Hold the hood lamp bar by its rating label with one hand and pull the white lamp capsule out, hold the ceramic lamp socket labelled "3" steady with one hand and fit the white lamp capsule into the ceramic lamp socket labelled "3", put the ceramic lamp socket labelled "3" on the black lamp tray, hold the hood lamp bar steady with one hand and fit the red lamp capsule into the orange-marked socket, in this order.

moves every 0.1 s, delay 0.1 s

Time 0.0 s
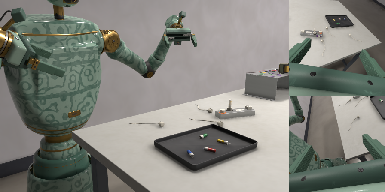C514 R440524432566544561553531421110e360553418 L541521546505539408400500495110e503558619

hold
R496501502501498502500 L501501498501499501500
R490502505504494504500 L504502493502498503500
R481503510508489508500 L508505486503495505500
R470505513512484512500 L512508479504493508500
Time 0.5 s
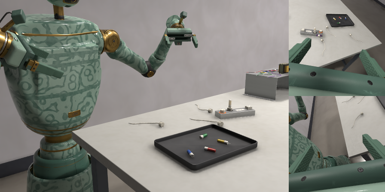C514 R437525434560544567556537426110e360553418 L542522543506541409400497492110e504557619

R462502514516481514500 L514510475505491510500
R458496512519479515500e491494499 L516510473506489510500
R457489508521479514500e493496500 L516511472506487510500
R457483503524480512500 L517512472506486509500
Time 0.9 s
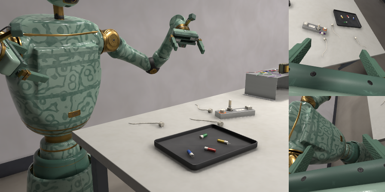C514 R421524439529534590563564455110e355550418 L548526532511550414404484478110e509552617

R458477498526482510500 L517512472507484508500e517485488
R461473492527485507500 L517511473506483508500
R466471487529489504500 L518511474505482507500
R472470483531493502500 L519511476505480506500
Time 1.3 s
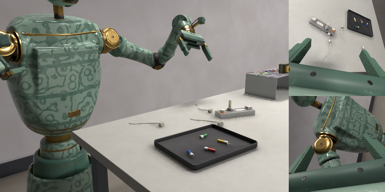C514 R404514437504498600560580499110e351551419 L556532520523561424415475454110e516545612

R484474484530499499500 L519509478504479504500
R499480487528507497500 L519508480502479503500
R519486493524516498500 L518507482500479502500
R537492499519524500500 L518506484499479501500e510498477
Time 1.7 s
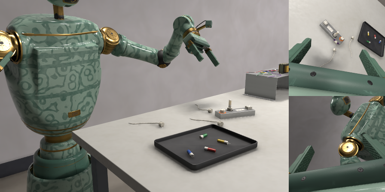C514 R400504431508457590563572529110e346555424 L564537510540566437434473430110e523542602

R549498502515528504500 L518505485498478500500e509493481
R557501503512529508460 L518504486496478500500e509489484
R559503500510529511460 L515503486495478501500e510479488
R558505496510530514460 L513505485494479502460e511466491
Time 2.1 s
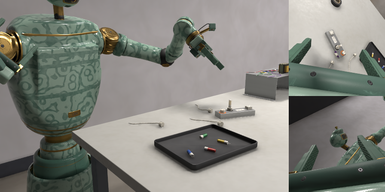C514 R422504432543443570567572518074e340558429 L572539504557565450460469414110e527539594

R553508492510529516460 L511505484493479503460e511459489
R548511489510528517477 L509505484492479505467e510460482
R545515486509527519500 L511503484493479504500e508463476
R539518485508526520500 L514499484495479503500e506465468
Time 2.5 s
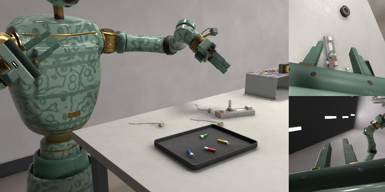C514 R444507428578449537553585504026e337558430 L577542496567565464491459409060e532524588

R532522487506526521500 L515496486499481502500e503470465
R527526488504525522500 L515496488504484503500e500474462
R523528492500523524500 L513499491508488506500e498478461
R518528495496520525500e505452476 L509504493510492510500e496481465
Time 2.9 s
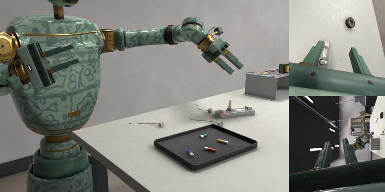C514 R457516423596471506529596497026e334549426 L583541491572567481514459410060e533510573

R514528499489517527500e513464480 L505507494511496513500e494482468
R512527506483511528500e521477482 L503507495510500515500e493484471
R512522514477504528500e529485483 L502506496509503516500
R513516517473497526500 L501505495507506515500
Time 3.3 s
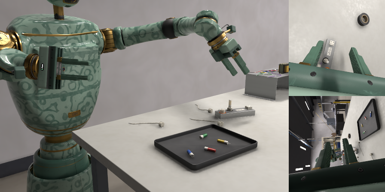C514 R464529423598512482484596476026e340534417 L586544488557582498527480406060e531503559

R513511517470492525500 L500502494504506513500
R511507515469490523500 L500501495502505509500
R509503512468488521500 L500499497500503505500
R507501508468487521500 L499499499
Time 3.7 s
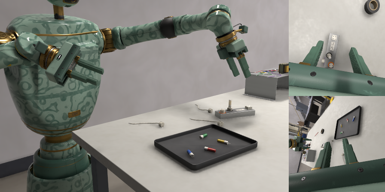C514 R470534430591538482460564434026e354529411 L587546486542591500522490403060e528502549

R505499504468486520500 L499499500
R503498500470487519500
R501497497475490516500
R500497496482493511500
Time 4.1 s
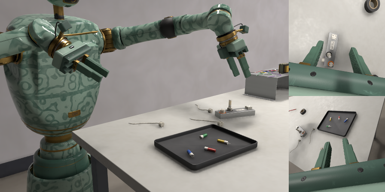C514 R472533431581554477464515408026e365521408 L586546485541591499521489403060e528502549

R499498498490496506500
hold
hold
hold
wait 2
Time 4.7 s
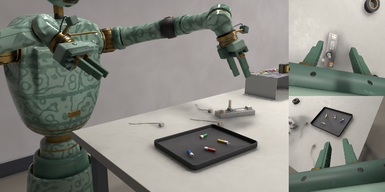C514 R472533430578557474469500405026e368518408 L587546486541591499521489403060e528502549

L500499501
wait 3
R500503500e501503499 L500503500e501503499
R500511500e503513497 L500512500501500500500e504510500
R501520500500500501500e505524495 L501521500e507518502
R501525499e505527495 L501525500e509520504
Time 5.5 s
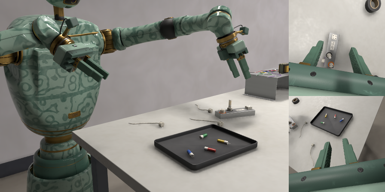C514 R472535430578557474469500405026e369520407 L587548486541591499521490403060e529504549

R500524500e504526495 L500524500e509520505
R498521501e504525494 L498521501e509520505
R499514501e505521494 L499513501e509516506
R499504502500500499500e505512495 L499503502e506509505
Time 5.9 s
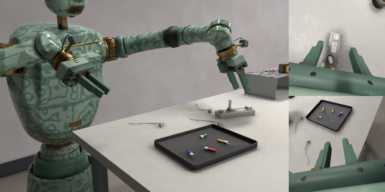C514 R472546430577558474469500405026e371532405 L587559485541591500521490403060e533513551

Re502503498
L498497501
hold
L500502500500500500500
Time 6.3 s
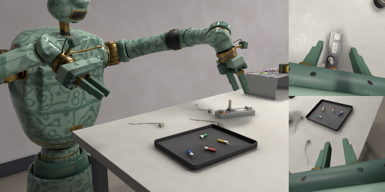C514 R472547430578557474469500405026e372535404 L587559486541591500521490403060e534514552

hold
L500503500
L500508499501500501500
L501515498502499503500
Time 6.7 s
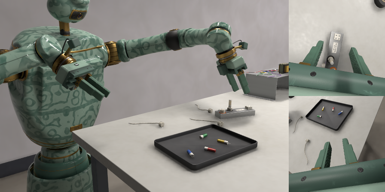C514 R472547430578557474469500405026e372535404 L587560486541591500521490403060e534515552

L502521498503499503500
L502525498503499503500
L502526497503499504500
L502524498502499503500
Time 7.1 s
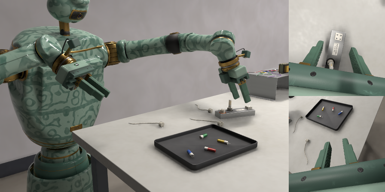C514 R472547430578557474469500405026e372535404 L588569485537593504523495403060e533519547

L502519499502499502500
L502514500
L501510500
L501506500
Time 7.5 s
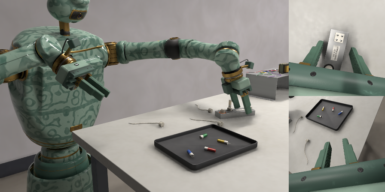C514 R472547430578557474469500405026e372535404 L589578484533594507524499403060e532524542

L501504500
hold
hold
L499499501500500500460
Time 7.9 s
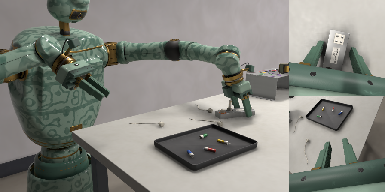C514 R472547430578557474469500405026e372535404 L589580484533594507524499403060e532525541

L499499501500500500460
L500499501500500500460
L500499500500500500490
L500499500500500500490
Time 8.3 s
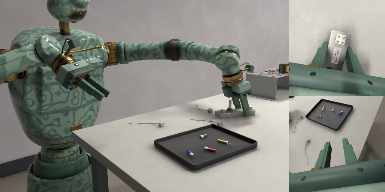C514 R472547430578557474469500405026e372535404 L589580484533594507524499403039e532525542

L499499500500500500490
hold
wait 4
R507500504499497497500 L500495501
R517501509499493494500 L499491501
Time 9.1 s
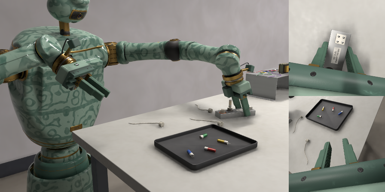C514 R472547430578557474469500405026e372535404 L589580484533594507524499403039e532525541

R529504517499487489500 L496484499500499500500
R538505522498483485500 L491479497500498500500
R540505525498481483500 L480476491500496501500
R537504526498481482500 L469477486500493501500
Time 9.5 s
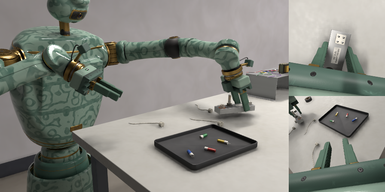C514 R484549436588545488485502401026e377544405 L587574483533594508526499403039e532522542

R526502520498486485500 L458479481500490501500
R516501514499491489500 L450483478500488501500
R507500507499495494500 L446489476500488501500
R502500503 L446495475500487500500
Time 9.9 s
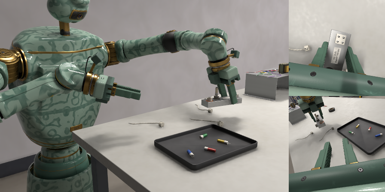C514 R496550445596526507507500400026e382554407 L571566475531594512539498408039e529515537

L447501476500487500500
L447508476500488500500
L449514477500488500500
L453517478500489500500
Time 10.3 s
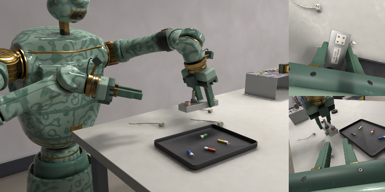C514 R497551446597524508508500400026e382555408 L548566465529594517555498417039e523514527

L463520483500492501500
L474521488500494501500
L486520494
L495516498
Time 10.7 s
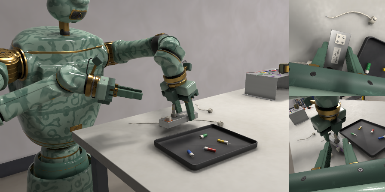C514 R497551446597524508508500400026e382555408 L531575457526594522566499425039e517519518

L499511501500500500500
L500506501
L499503500
hold
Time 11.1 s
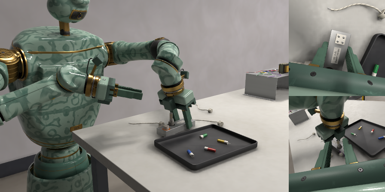C514 R497551446597524508508500400026e382555408 L530580456526594522567499425039e516522517

hold
hold
L500499500
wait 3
L500500501500500500517
hold
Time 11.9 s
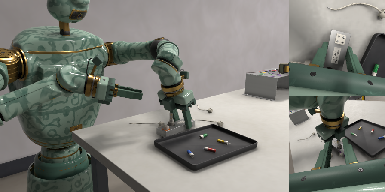C514 R497551446597524508508500400026e382555408 L530580456526594522567499425039e516522517

hold
L499499500
hold
L499496500
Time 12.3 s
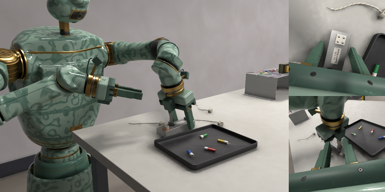C514 R497551446597524508508500400026e382555408 L530580456526594522567499425056e516523517

L499493500
L497487499499500500500
L495480498498500501500
R503502501 L496479498496500505500
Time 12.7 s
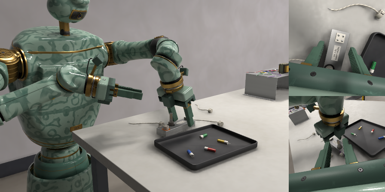C514 R497551446597524508508500400026e382555408 L529576456526594521567499425056e516521517

R507506502 L497483498492500510504
R516513504 L499488499487501516500
R524519505 L500492501482501521500
R524519506 L501496502480501523500
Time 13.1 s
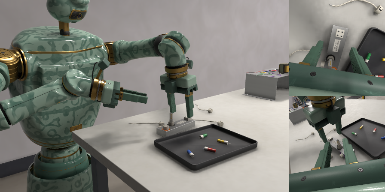C514 R502555447597524508509500400026e385557409 L528570455508599506566499425060e520519522

R519516505 L501496502480500524500
R510509503 L500497502480500523500
R503503501 L501497502481501522500
L503497503485501518500
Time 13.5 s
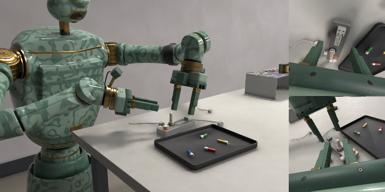C514 R509561448597524508509500400026e392562412 L529568455475594477566500425060e530529536

L502498503489500512500
L501499502494500507500
hold
hold
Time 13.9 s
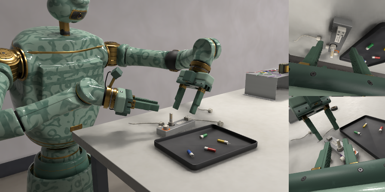C514 R509561448597524508509500400026e392562412 L530567456460585465566500424060e533537543

L499500500
hold
hold
L499500500
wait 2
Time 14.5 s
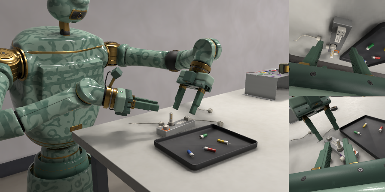C514 R509561448597524508508500400026e392562412 L530568456460585465565500424060e533537543

R504500500500499500500 L498503500
R509501500 L497507498
R511501500 L497512497500499500500
R510501500 L496516496
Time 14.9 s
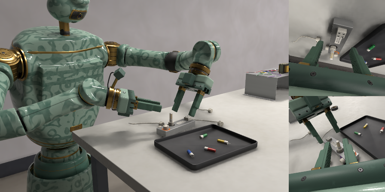C514 R512561448597524509509500400026e394562412 L529570455460585465566500424060e532538543

L496516496
R501500500 L496514496
L496511497
L497507499
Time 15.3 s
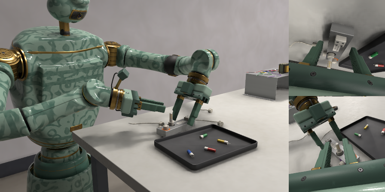C514 R514562448597524509509500400026e396562413 L528577454460585465566500425060e532542542

R499499501500499500500 L498505499
L499503500
hold
hold
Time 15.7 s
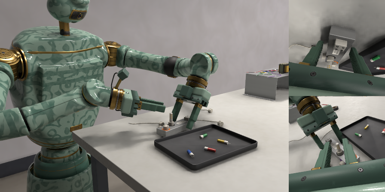C514 R514562448597524510510500401026e396562413 L527579453460585465566500425060e531544542

L500499500499499500460
L500499500500499500460
L499499501500500500460
L499499500500500499490
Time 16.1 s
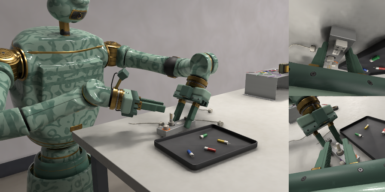C514 R514562448596524510510500401026e396562413 L527579453460585465567500426039e531544542

L500499500500500500490
L500500500500500500490
hold
hold
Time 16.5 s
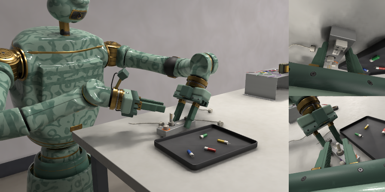C514 R514562448596524510510500401026e396562413 L527579453460585464567500426039e531544542

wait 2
R503502501
R507505502
R512508503
R514510503
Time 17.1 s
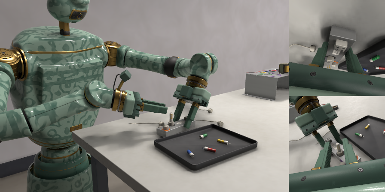C514 R516563449596524510510500401026e397562413 L527579453460585464567500426039e531544542

R512509502
R509507501
R506504501
R503502501
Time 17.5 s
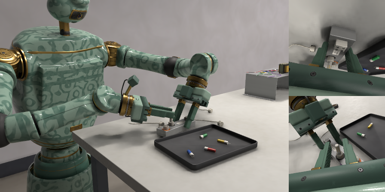C514 R521567449596524510510500401026e401564416 L527579453460585464567500426039e531544542

hold
hold
R500500500500501500474
hold
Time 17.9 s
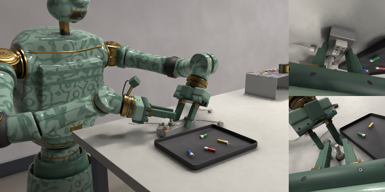C514 R521568449596524510510500401026e402565416 L527579453460585464567500426039e531544542

R499499500500500500500
R499499500
hold
R499498500
R499496500
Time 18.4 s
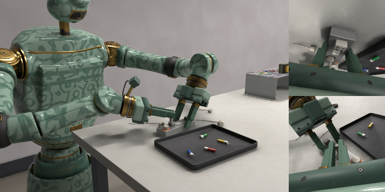C514 R522568449596524510510500400008e402565416 L527579453460585464567500426039e531544542

R499492500
R499489501
R500485501
R499485501
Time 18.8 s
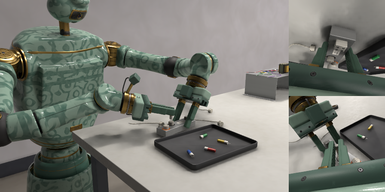C514 R522565449597524509510500400008e402563416 L527579453460585464567500426039e531544542

R499489500
R500492500
R500495500
hold
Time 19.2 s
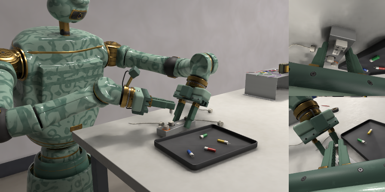C514 R522560449597524509510500400008e403560415 L527579453460585464567500426039e531544542

hold
hold
L499499501500500500517
hold
hold
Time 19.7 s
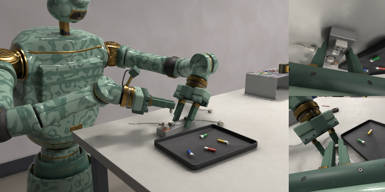C514 R522560449597524509510500400008e403560415 L527579453460585464567500426055e531544542

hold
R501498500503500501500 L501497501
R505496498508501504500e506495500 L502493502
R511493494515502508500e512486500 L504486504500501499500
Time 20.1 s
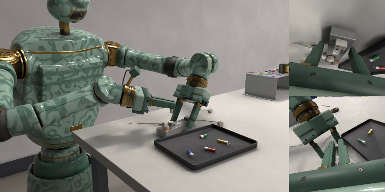C514 R522560449596525510509503401008e404560415 L527578453460585464567500426056e531544542

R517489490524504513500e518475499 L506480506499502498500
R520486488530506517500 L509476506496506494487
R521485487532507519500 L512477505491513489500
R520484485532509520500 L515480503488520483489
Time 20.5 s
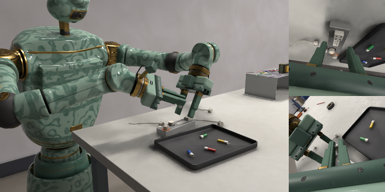C514 R530556444590540516498541409008e411550415 L531570455464586463561492421043e533539544

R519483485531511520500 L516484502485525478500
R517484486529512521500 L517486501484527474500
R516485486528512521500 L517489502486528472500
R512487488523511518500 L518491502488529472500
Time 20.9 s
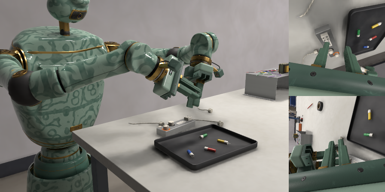C514 R538549438578557525467572439008e423537420 L538563456478587455519459411034e535535548

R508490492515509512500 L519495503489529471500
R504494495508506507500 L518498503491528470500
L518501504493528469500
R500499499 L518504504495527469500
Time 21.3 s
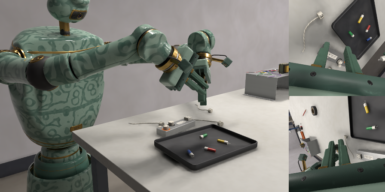C514 R542546435571564529449575459008e433529427 L546562457496585448461451422034e536533554

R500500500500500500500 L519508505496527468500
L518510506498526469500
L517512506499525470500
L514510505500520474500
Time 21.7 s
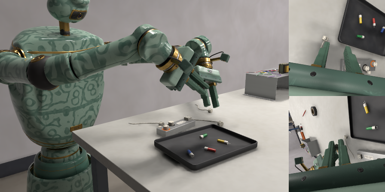C514 R542546434571564529449575459008e433528428 L555566459513580442416478450034e537533561

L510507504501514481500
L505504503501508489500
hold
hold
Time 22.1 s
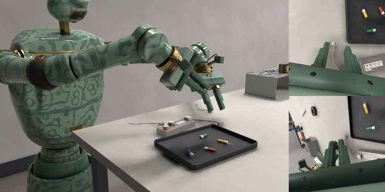C514 R542546434571564529449575459008e433528428 L558569461521577440406500467034e537535565

L500499500
hold
L500501499
L501504498
L502509496
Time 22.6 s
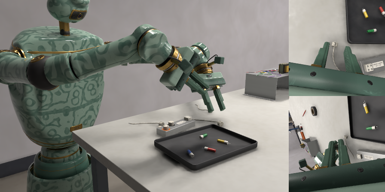C514 R542546434571564529449575459008e433528428 L559569460521577440406500466034e537535565

L504514494499501500500
L504516493
L503514494
L502510495
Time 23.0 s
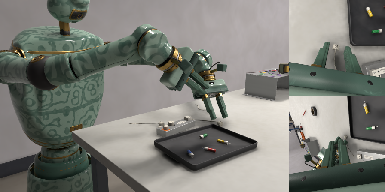C514 R542546434571564529449575459008e433528428 L560575458521576439406499467034e537538563

L501507497
L501504498
L500503499
hold
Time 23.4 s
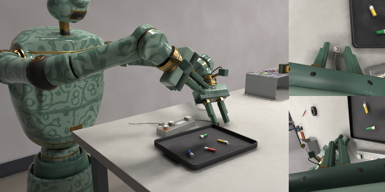C514 R542546434571564529449575459008e433528428 L561579456521576439406500467034e537540561

L499500500
L499499500500500500466
hold
hold
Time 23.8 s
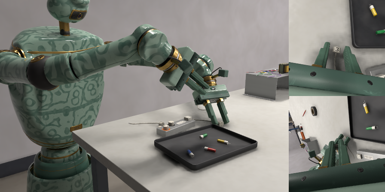C514 R542546434571564529449575459008e433528428 L561579456521576439406500467018e536540561

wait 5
L500499500
hold
hold
hold
L499495501
L499490502
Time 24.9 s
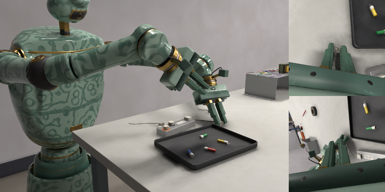C514 R542546434571564529449575459008e433528428 L561579456521576439406500467016e536540561

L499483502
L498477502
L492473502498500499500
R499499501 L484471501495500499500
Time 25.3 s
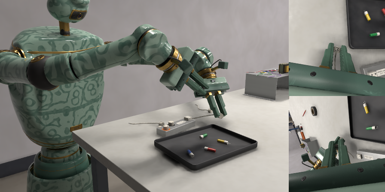C514 R542546434571564529449575459008e433528428 L560571456521576438406500467016e537537561

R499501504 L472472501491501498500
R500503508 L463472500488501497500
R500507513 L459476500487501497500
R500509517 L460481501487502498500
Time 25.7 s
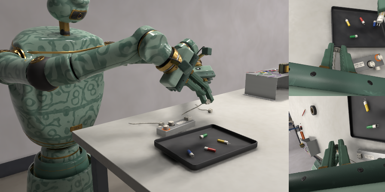C514 R542547436571564529449575459008e433529428 L550560457523567430405499468016e537536567

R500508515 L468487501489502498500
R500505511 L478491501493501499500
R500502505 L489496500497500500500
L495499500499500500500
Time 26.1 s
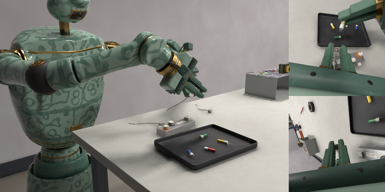C514 R542550442571564529449575459008e432531427 L536554457523555420405496470016e537538571

hold
hold
R498499504498498501500
R496499508496496502500
R495500512494494502500
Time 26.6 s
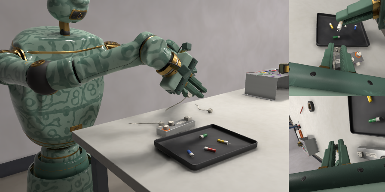C514 R542550443570565529449575457008e433531427 L535554457524554419405496470016e537538571

R494501514493493502500
R495502512495495502500
R496502509
R497502506
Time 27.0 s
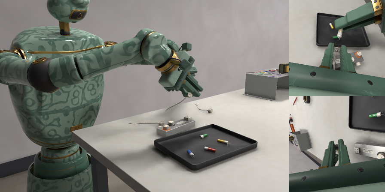C514 R540551448566569529451569447008e433530428 L535554457524554419405496470016e537538571

R497501504
R498500503
hold
hold
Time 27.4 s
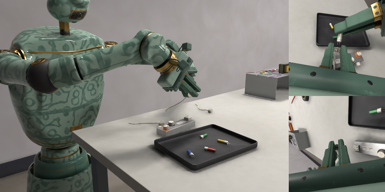C514 R539552450566570529451569447008e433531427 L535554457524554419405496470016e537538570

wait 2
R500499501499499499500
R500500501498499499500
R500500502
R500500502499500500500
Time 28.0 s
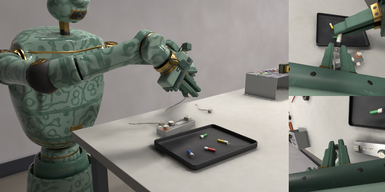C514 R539552450566569529452568445008e433531427 L535554457524554419405496470016e537538570

R499501504
R498502505
R497502505
R497502505e498498498
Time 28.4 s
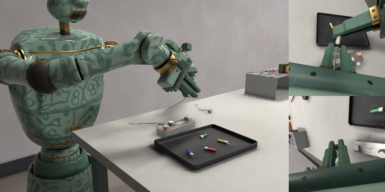C514 R539552451566570528452568445008e433531427 L535554457523555420405496470016e537538571

R497502506
R497502507
R497503508
R497503509
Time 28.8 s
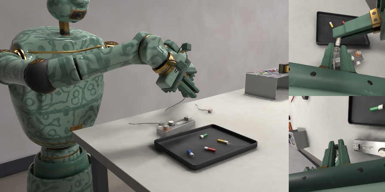C514 R538553452567569527452568445008e432530427 L535554457523555420405496470016e537538571

R497503509
R497503507
hold
hold
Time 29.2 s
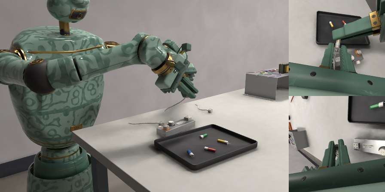C514 R538554453567569527451568445008e431531426 L535555458523556420405496470016e537538571

hold
R499500504
R500499501
R501498499
R501498497
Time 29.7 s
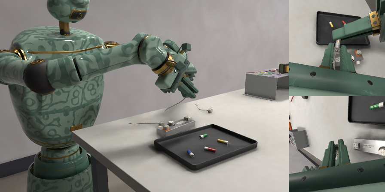C514 R538553453566569528452568445008e431531426 L535554457523555420405496470016e537538571

R501498498
R500498498
hold
hold
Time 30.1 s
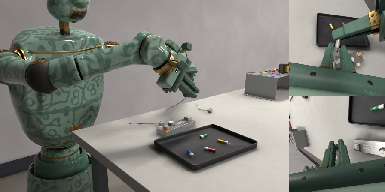C514 R539553452566570529452568445008e432531427 L535554457524554419405496470016e537538570

hold
R500499499499500500512
hold
hold
hold
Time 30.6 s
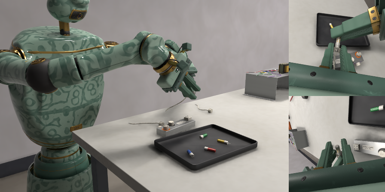C514 R539553452566570528452568444020e432530427 L535554457524554419405496470016e537538571

R497497500
R494494499
R490489496
R485484494
R481483488502502500500 L500498497501498501500
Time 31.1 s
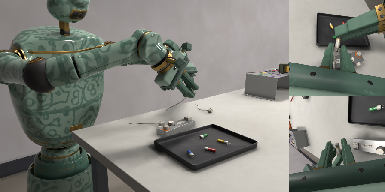C514 R536551451566570528452568444020e430529425 L535554457523554419405496470016e537538571

R479484479505506501500 L502496490503495502500
R478488469508510502503 L505494478507490505500
R477492460511513503500e473497481 L507492465511484508500
R477496454513515503500e472499482 L507495456513478510500
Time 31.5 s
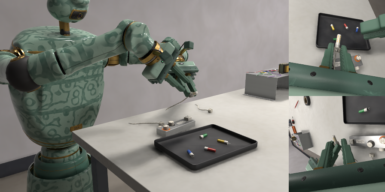C514 R528544442567569527446570453020e422527418 L537553452527560424408494462016e537536562

R477497451514516503500e473501484 L507501451515473510500
R478497453514516503500e475501487 L505508454515472508500
R480497458513515503500 L503513462512475506500e457477432
R482497462512514502500 L503515469509478504500
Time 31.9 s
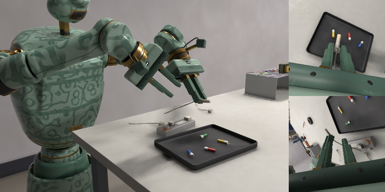C514 R518543422570567524435574482023e410527411 L540554432539578452428493431016e526525530

R482497462512513502500 L502513477507482503500
R481497459512513502500 L500512482505487502500
R484498467509511502500 L499507491503493500500
R489498479506508501500 L499502498
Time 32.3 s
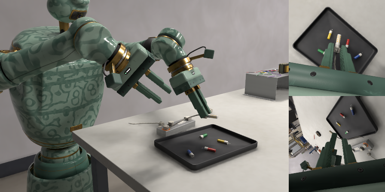C514 R510542404573565522432573510023e403528408 L541561421544586473449499414016e506521508

R495498491503504500500
hold
hold
hold
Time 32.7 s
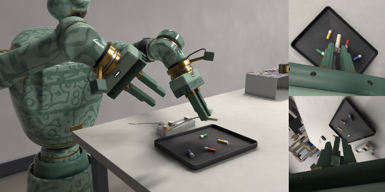C514 R507541398574564520433572520023e400528407 L540562420545586475451500413016e503522506

L501502500
L501507500
L501513499
L503518499
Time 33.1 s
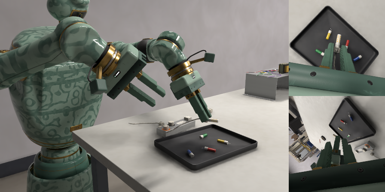C514 R507541398574564520433572519023e400528407 L541563420545586475451500413016e503522505

R499499500 L503520499499499500500e500508499
L503520499
L503519499
L502516499
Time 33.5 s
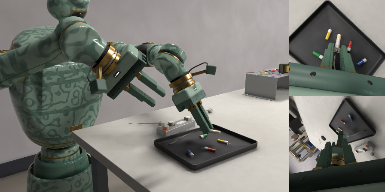C514 R507541398574564520433572519023e400528407 L542572420545585474452499412016e503526505

L501511499
L500508500
L500505500
L500504500
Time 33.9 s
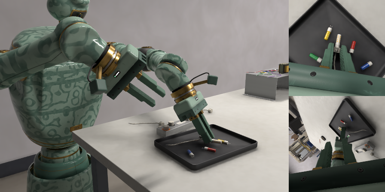C514 R507541398574564520433572519023e400528407 L543578419545585474452499412016e502530504

hold
hold
hold
L500500501500500500512
hold
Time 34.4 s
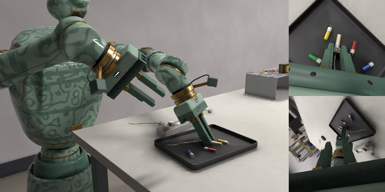C514 R507541398574564520433572519023e400528407 L543579419545585474452499412016e501530504

hold
R500499501
L499497501
L498493501
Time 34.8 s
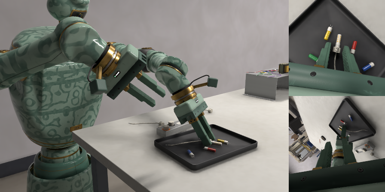C514 R507542398574564520433572519023e400528407 L543579419545585474452499412028e502530504

L497487502
L497480502
L495478500499501498500
L492479497497503494500
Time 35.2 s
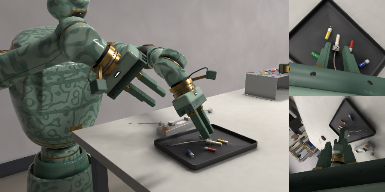C514 R508541398574564520433572519023e400528407 L542573419546585474452499413028e503528505

L489484493493504489500
L487492489490506484500e513492510
L486498488490507484500e508492507
L488501491493506488500e503493503
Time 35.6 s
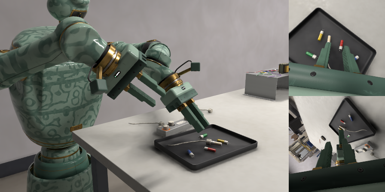C514 R508541398574564520433572519023e400528407 L537567415558572461445499416028e508524509

L493501495496503493500e500495501
hold
L498499500
hold
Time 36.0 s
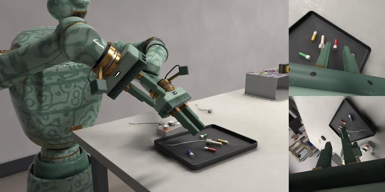C514 R508542398574564520433572519023e401528407 L535568413562564456442500419028e509522509

hold
L502503500500500500496
L504507498500500500494e497503497
L506512496500499500500e493504494
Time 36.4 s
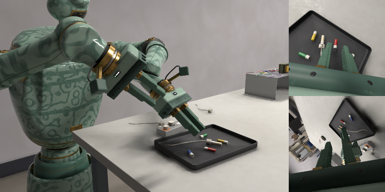C514 R507541398574564520433572519023e400528407 L535569413562564456442500419022e508522509

L507515495e491507493
L507515495500499500500e492509494
L506511497
L504508497
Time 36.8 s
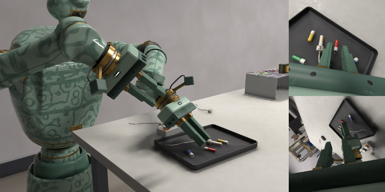C514 R507542398574564520433572519023e400528407 L538575411563565457443500418022e505525506

L503506498
L501504499
L501501500
L500500500
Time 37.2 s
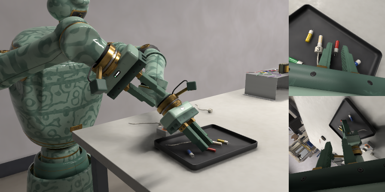C514 R507541398574564520433572519023e400528407 L539578410563565457443500418022e504528505

hold
L499499500499500500478
hold
L500499501
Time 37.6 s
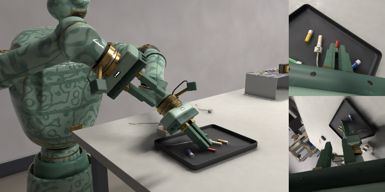C514 R507542398574564520433572519023e400528407 L539578410563564456443500418009e504528505

hold
hold
hold
L499495501
L498490501
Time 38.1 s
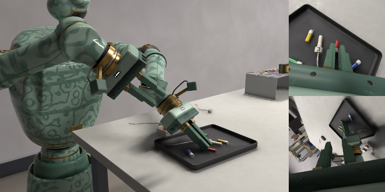C514 R507542398574564520433572519023e400528407 L540578410563564456443500418009e504528505

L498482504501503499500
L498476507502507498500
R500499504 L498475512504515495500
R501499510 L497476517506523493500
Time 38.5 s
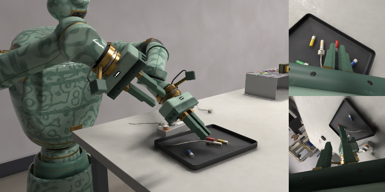C514 R507541398574564520433572519023e400528407 L539570412561563452437503423009e507523508

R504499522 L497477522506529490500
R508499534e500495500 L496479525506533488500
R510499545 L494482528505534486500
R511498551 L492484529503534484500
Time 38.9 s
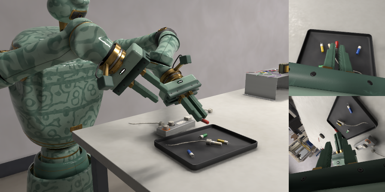C514 R510542409574564520433572519023e400528407 L537560421546559434412522458009e521513525

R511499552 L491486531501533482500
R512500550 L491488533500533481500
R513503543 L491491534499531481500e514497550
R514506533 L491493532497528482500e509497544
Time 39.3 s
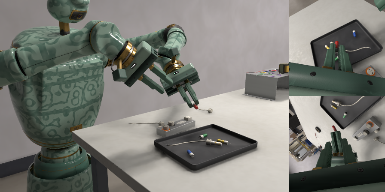C514 R516542431574564519433572519023e404525409 L534554435525550417412547502009e532510547

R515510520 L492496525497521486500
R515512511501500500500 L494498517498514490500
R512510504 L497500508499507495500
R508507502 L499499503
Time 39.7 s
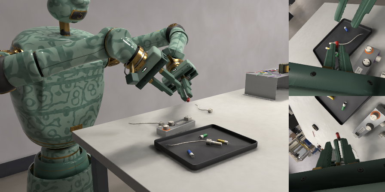C514 R522546439574564520433571520023e411526412 L531553444510543410426563522009e534509562

hold
hold
hold
hold
R502501501501498500500
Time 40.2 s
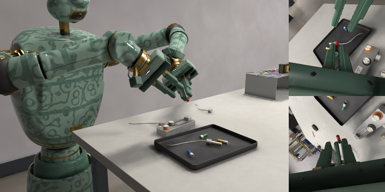C514 R524548439574564520433571520023e413527413 L531553445509543410426563523009e535509563

R504504501503496500500
R507507502505494499500
R509509503507492499500
R510510503507492499500
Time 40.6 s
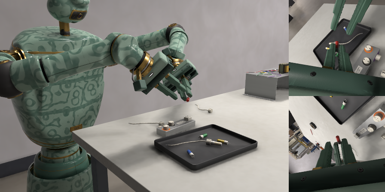C514 R526549439573563527432571519023e415530414 L531553445510543410426563523009e535509563

R510510504506493499500
R509508504504496499500
R507506504
R506504504
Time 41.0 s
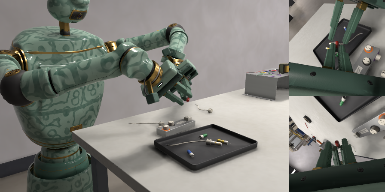C514 R530554441570559539431570519023e420536417 L531553445510543410426563523009e535509563

R505504503500500500500
R504503503
R503502502
hold
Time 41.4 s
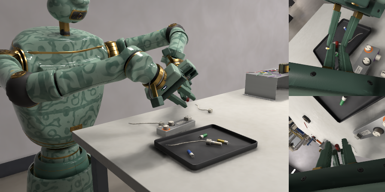C514 R532556442570559540431570519023e422537419 L531553445509543410426563523009e535509563

hold
R499499501500500500477
hold
hold
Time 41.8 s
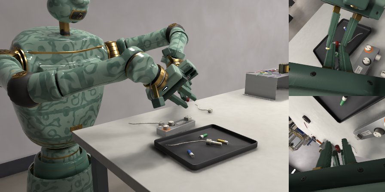C514 R533556442570559540431570519022e423538419 L531553445509543410426563523009e535509563

hold
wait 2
L499500501500500500511
hold
hold
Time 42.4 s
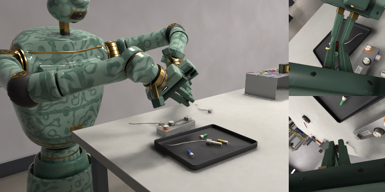C514 R533556442570559540431570518009e423538419 L531553445509543410426563523019e534509563

L500499500
L500498503
L499496507
L498493513
R499499500499500500500 L497491520500499502500
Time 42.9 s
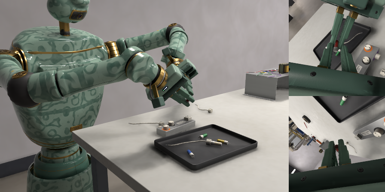C514 R533556442570559540431570519009e423538419 L531552446509543410426563523020e535509565

R499499501495500499500 L498491520501497508513
R498498501488500497500e495491496 L499496515503495517500e495485511
R496497501479500495500 L500501508504492525536e494483502
R494497501471499494500 L500505502506488532500e497491497
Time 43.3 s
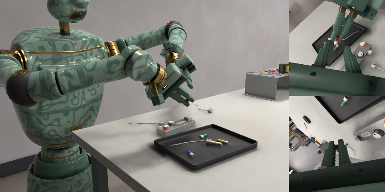C514 R533556442571561535432572513009e422536418 L530549453507546411417553520033e534505572

R491497502466498496500 L501508500507485536500e500500494
R489496501463498498500 L501509500508484537500
R486495501462498500500 L500507500509483536500
R482495500462499502500 L500507500510483535500
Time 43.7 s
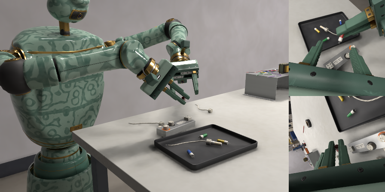C514 R529555443575566505437574474009e419527416 L531553454499556417400503503060e533504570

R479495500462499505500 L501508501511482533500
R477495502462499508500 L501508502512480533500
R475495503464499510500 L501507503512479532500
R474494503467500512500 L501507504513479530500
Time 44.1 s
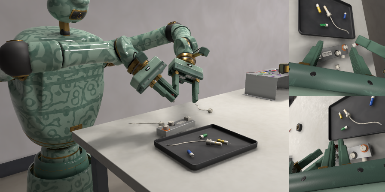C514 R521553443572563470435544438009e421516419 L532556454489566426415455473060e534507566

R477495503472501512500 L502507504514478529500
R482497503480501509500 L502507504515477529500
R489498502489501506500 L502507504516477528500e497494486
R495499500495501503500 L502507505517476527500
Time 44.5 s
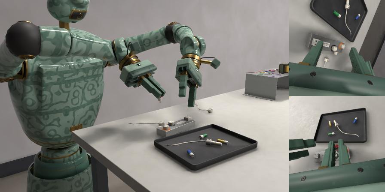C514 R511551444563555446432506427009e424506425 L532560456480574435456434439060e534508562

L503506505518476525500
L503507506519475524500
L503508507520474523500
L503507507520474521500
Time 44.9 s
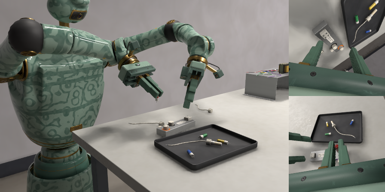C514 R510550444562554443431501427009e425505426 L534563458471580447509447415060e532505556

L503506507521474520500
L503506507520475519500
L503505506517479515500e499506487
L502503504513485510500
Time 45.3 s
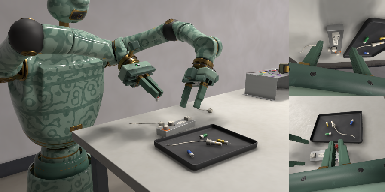C514 R510550444562554443431501427009e425505426 L535566461463584460554484417060e531505549

L501501503507492505500
L500501501503497502500
hold
hold
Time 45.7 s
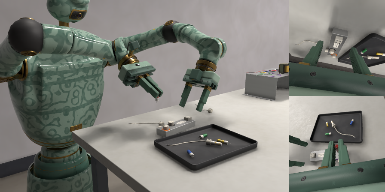C514 R510550444562554443431501427009e425505426 L536567462460585465567500426060e530506547

L499499501
hold
hold
L499503499
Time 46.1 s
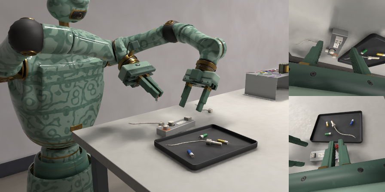C514 R510550444562554443431501427009e425505426 L536567462460585465567501425060e530506547

L498507498
L497513496499501499500
L497517495
L496517496
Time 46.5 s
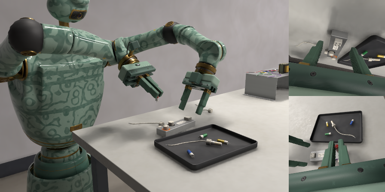C514 R510550444562554443431501427009e425505426 L535571461460585465566500425060e530508546

L497514497
L497511498
L497507498
L498505499
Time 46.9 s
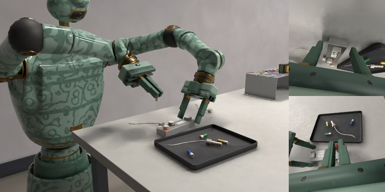C514 R510550444562554443431501427009e425505426 L534577459460585465566499425060e531511544

L498503499
L499501500
hold
L500499501500500500460
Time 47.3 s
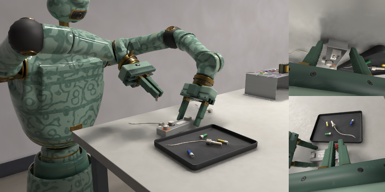C514 R510550444562554443431501427009e425505426 L534579459460585465566499425060e531512544

L500499500500500500460
L500499500500500500460
L499499500500500500490
L499499500500500500490
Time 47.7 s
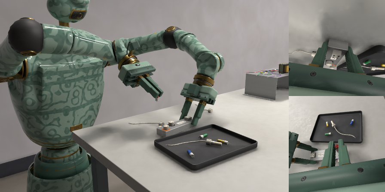C514 R510550444562554443431501427009e425505426 L534579459460585465566499425039e531512543

L499499500500500499490
hold
L500500501
L500500501
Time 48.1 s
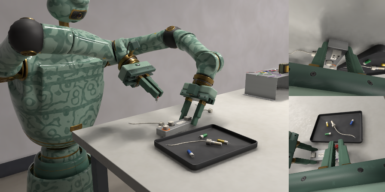C514 R510550444562554443431501427009e425505426 L534579458461585465566499425039e531512543

L500500501500500500500
hold
hold
R501502499
R503505498
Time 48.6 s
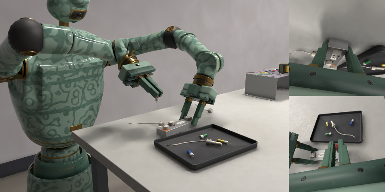C514 R510550444562554443431501427009e425505426 L534579459461585464566499425039e531512544

R505510495
R507513493
R508515491
R507514492
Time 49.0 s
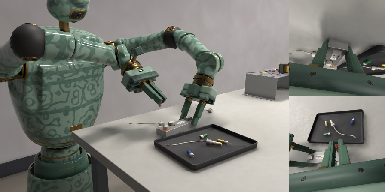C514 R513556441561554443431501427009e426508426 L534579459460585464566499425039e531512544

R505510494
R504507496
hold
hold
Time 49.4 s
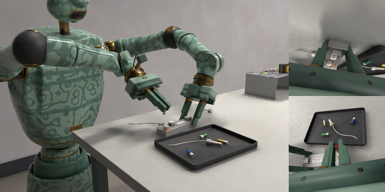C514 R515560439561554443431501427009e427512425 L534579459460585464566499425039e531512544

hold
R500502500
R501506499501501500500
R502509499501502500500
R502510500
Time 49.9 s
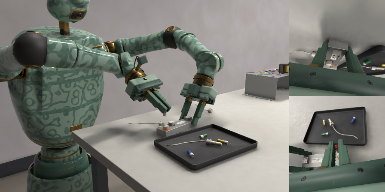C514 R516561438561554443431501428009e427513425 L534579459461585464566499425039e531512544

R501509500500501500500
R500506500
R500504500
R500503500
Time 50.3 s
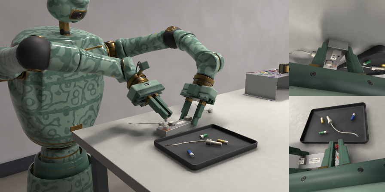C514 R516565438560555442430501429009e429516426 L534579459460585464566499425039e531512544

hold
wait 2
R499499501
R499499501500500501500
R499499501499501501500
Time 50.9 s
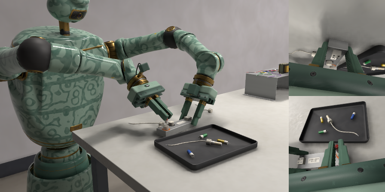C514 R516566438560555442430501429009e429516426 L534579459460585464566499425039e531512544

R499500502499501501500
R499501501499501501500
R499503501
R500505501
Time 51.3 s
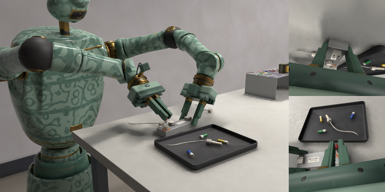C514 R516566438559555441429500430009e430516427 L534579459461585464566499425039e531512544

R500506501
R499506500
R499508500
R499509500
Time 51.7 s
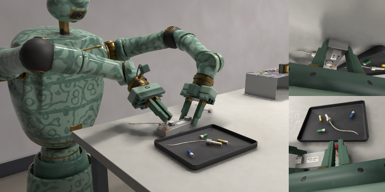C514 R516568438559554440429499430009e430517427 L534579459461585464566499425039e531512544

R500509500
R500507501
hold
hold
R500505500
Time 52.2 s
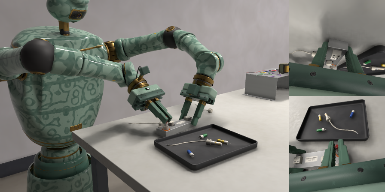C514 R516569438559554440429499430009e431518427 L534579459461585464566499425039e531512544

R500502500
R500500500
R500498501
R500497501
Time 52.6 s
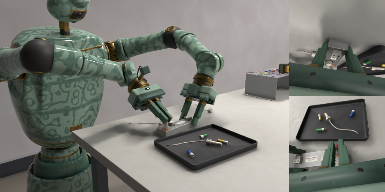C514 R516569438558555440429499430009e430518427 L534579459460585465566499425039e531512544

hold
hold
hold
hold
R499499501500500500511 L499500500500500499517
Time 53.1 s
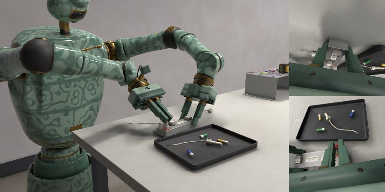C514 R516568438558555440429499430009e430517427 L534579459460584464566499425039e531512544

hold
hold
hold
R498498502 L501497501
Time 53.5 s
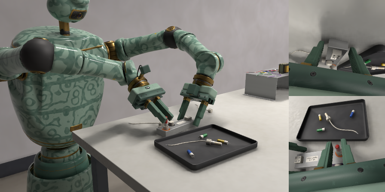C514 R516568439558555440429499430020e430517427 L534579458461585464566498425056e531512544

R495495505 L502493503
R488490508501498500505e494488497 L503487504501500500500
R480484511504496500500 L504482505501500499500
R471482510508493501516 L502479503504500496500
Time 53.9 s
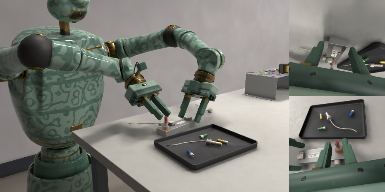C514 R513565441559556442430500428025e429515426 L535575460461585465566499425056e531511545

R462482507512490502500 L498481501509500491500e490481491
R462486503513489502500 L494485496513500485504e486481480
R471492501511490502500 L492490493517500480500e480480471
R483497501507493502500 L491494492520499478500e474484463
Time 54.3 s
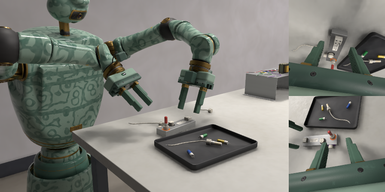C514 R498559444565565461441511420041e414510416 L534568459476595478566499425056e527503541

R492499501503497501500 L490495492521499477500e469489458
L490498493521500477500e467496457
L491499493520500478500e467503458
R500499500e500500500 L492500494516500481500e471508465
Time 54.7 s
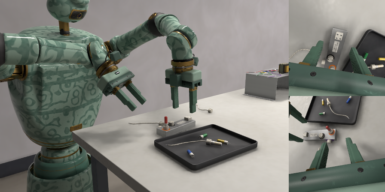C514 R495559444566568467444514418041e407510413 L530567456509599508566500425060e515499524

L493500496511500486500e478507474
L496499498507500492500
hold
L499500500
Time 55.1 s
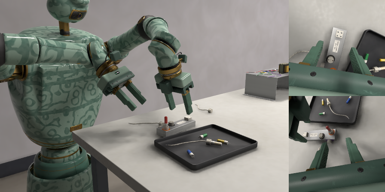C514 R495558444566568467444514418041e407511413 L528567454526594523566500425060e505501513

L499500501
hold
L500502501
L501506501
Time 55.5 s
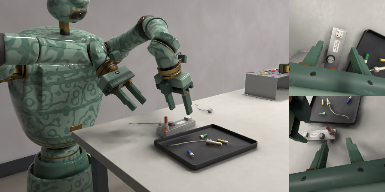C514 R495558444566568467444514418041e407511413 L528567454526594523566500425060e504501512

L502511502e507509501
L503516503500501500500e511513503
L504518503
L504518502499501500500
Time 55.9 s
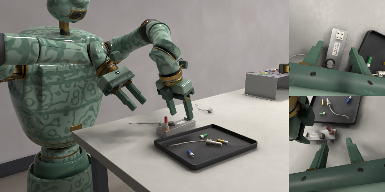C514 R495559444565568467444514418041e407511413 L529573455526594523565500424060e507505513

L502514502
L501510502
L501507502
L501505501
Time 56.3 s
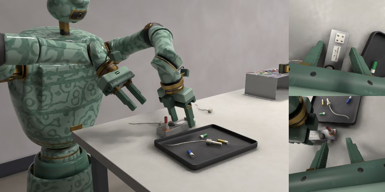C514 R495558444566568467444514418041e407511413 L530578455526594522565499424060e509508514

L500502501
hold
hold
L500499500500500500460
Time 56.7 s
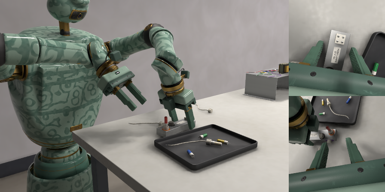C514 R495558444565568467444514418041e407511413 L530580456526594522565499424060e510509514

L500499500500500500460
L499500501500500500460
L499500501500500500490
L499500501500500500490
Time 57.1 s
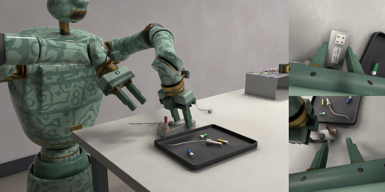C514 R495558444565568467444514418041e407511413 L530580456526594522565499424039e510509514

L500500500500500500490
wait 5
L499496501
L500491501
L503483502500501500500
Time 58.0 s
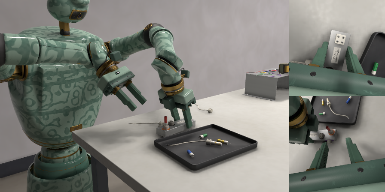C514 R495559444565568467444514418041e407511412 L530579456526594522565500424039e510509514

L507478504500502500500
L518476510500504500500
L531477516500507501500
L542479521499509501500
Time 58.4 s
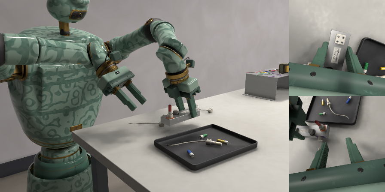C514 R495558444566568467444514418041e407511413 L536570459527594520561500421039e511504517

L548483524500510500500
L551489526500511500500
L552495526500512500500e521507527
L552501526500512500500
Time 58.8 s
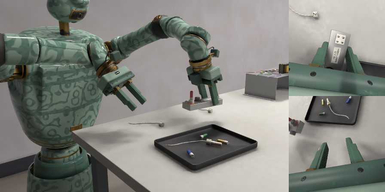C514 R495558444566568467444514418041e407511412 L557564469529595516548500412039e518501527

L551507526500512499500
L549513524500511499500
L546517522499510499500
L536520518500508499500
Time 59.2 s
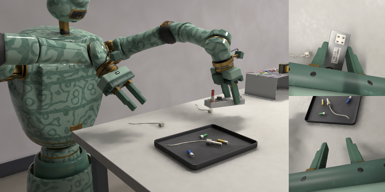C514 R495558444565568467444514418041e407511413 L579568480531594511532500405039e526507536

L525521513500506499500
L513519506
L504515501
L499510500
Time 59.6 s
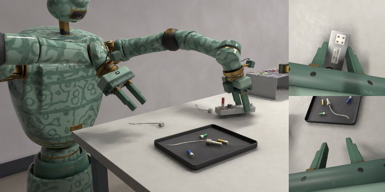C514 R495558444565568467444514418041e407510413 L589577484532594508525500403039e529514538

L499506500500501500500
L499503500
L499501500
hold
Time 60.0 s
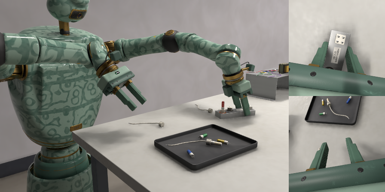C514 R495558444566568467444514418041e407510413 L589580484533594508524500403039e530516538

hold
L500499500500500500500
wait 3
L499499501500500500517
hold
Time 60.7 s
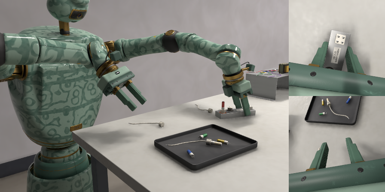C514 R495558444565568467444514418041e407510413 L589580484533594508524500403039e530516538

hold
hold
hold
L498497500
L497493500
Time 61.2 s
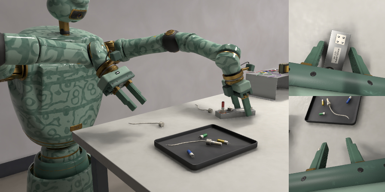C514 R495558444565568467444514418041e407510413 L589580484533594508524500403056e530516539

L495484499499500500500
L494476499498500500495
L492469498495502499500
L492465496492503497494
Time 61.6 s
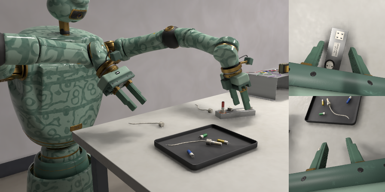C514 R495558444566568467444514418041e407510413 L587572484533594506524497403056e529512540

L492463495488504495500
L492464495485506495500
L494470496487506496500
L496479497490504497500
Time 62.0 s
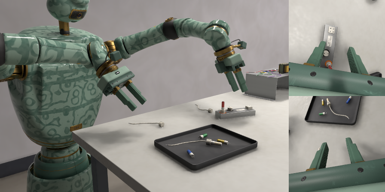C514 R495558444566568467444514418041e407511413 L584556481540591486516478404050e531503553

L497488497494502498500
hold
hold
hold
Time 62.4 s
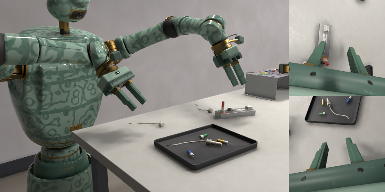C514 R495558444565568467444514418041e407511413 L583552480542588478513471405050e531501559

hold
hold
hold
hold
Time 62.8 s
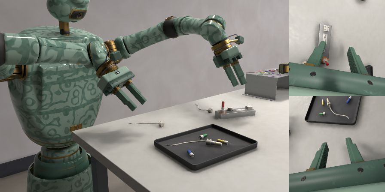C514 R495558444565568467444514418041e407510413 L583552480541588478513471405050e531502559

hold
hold
hold
hold
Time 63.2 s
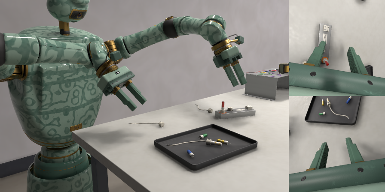C514 R495558444565568467444514418041e407510413 L583552480541588478513471405050e531502559

done
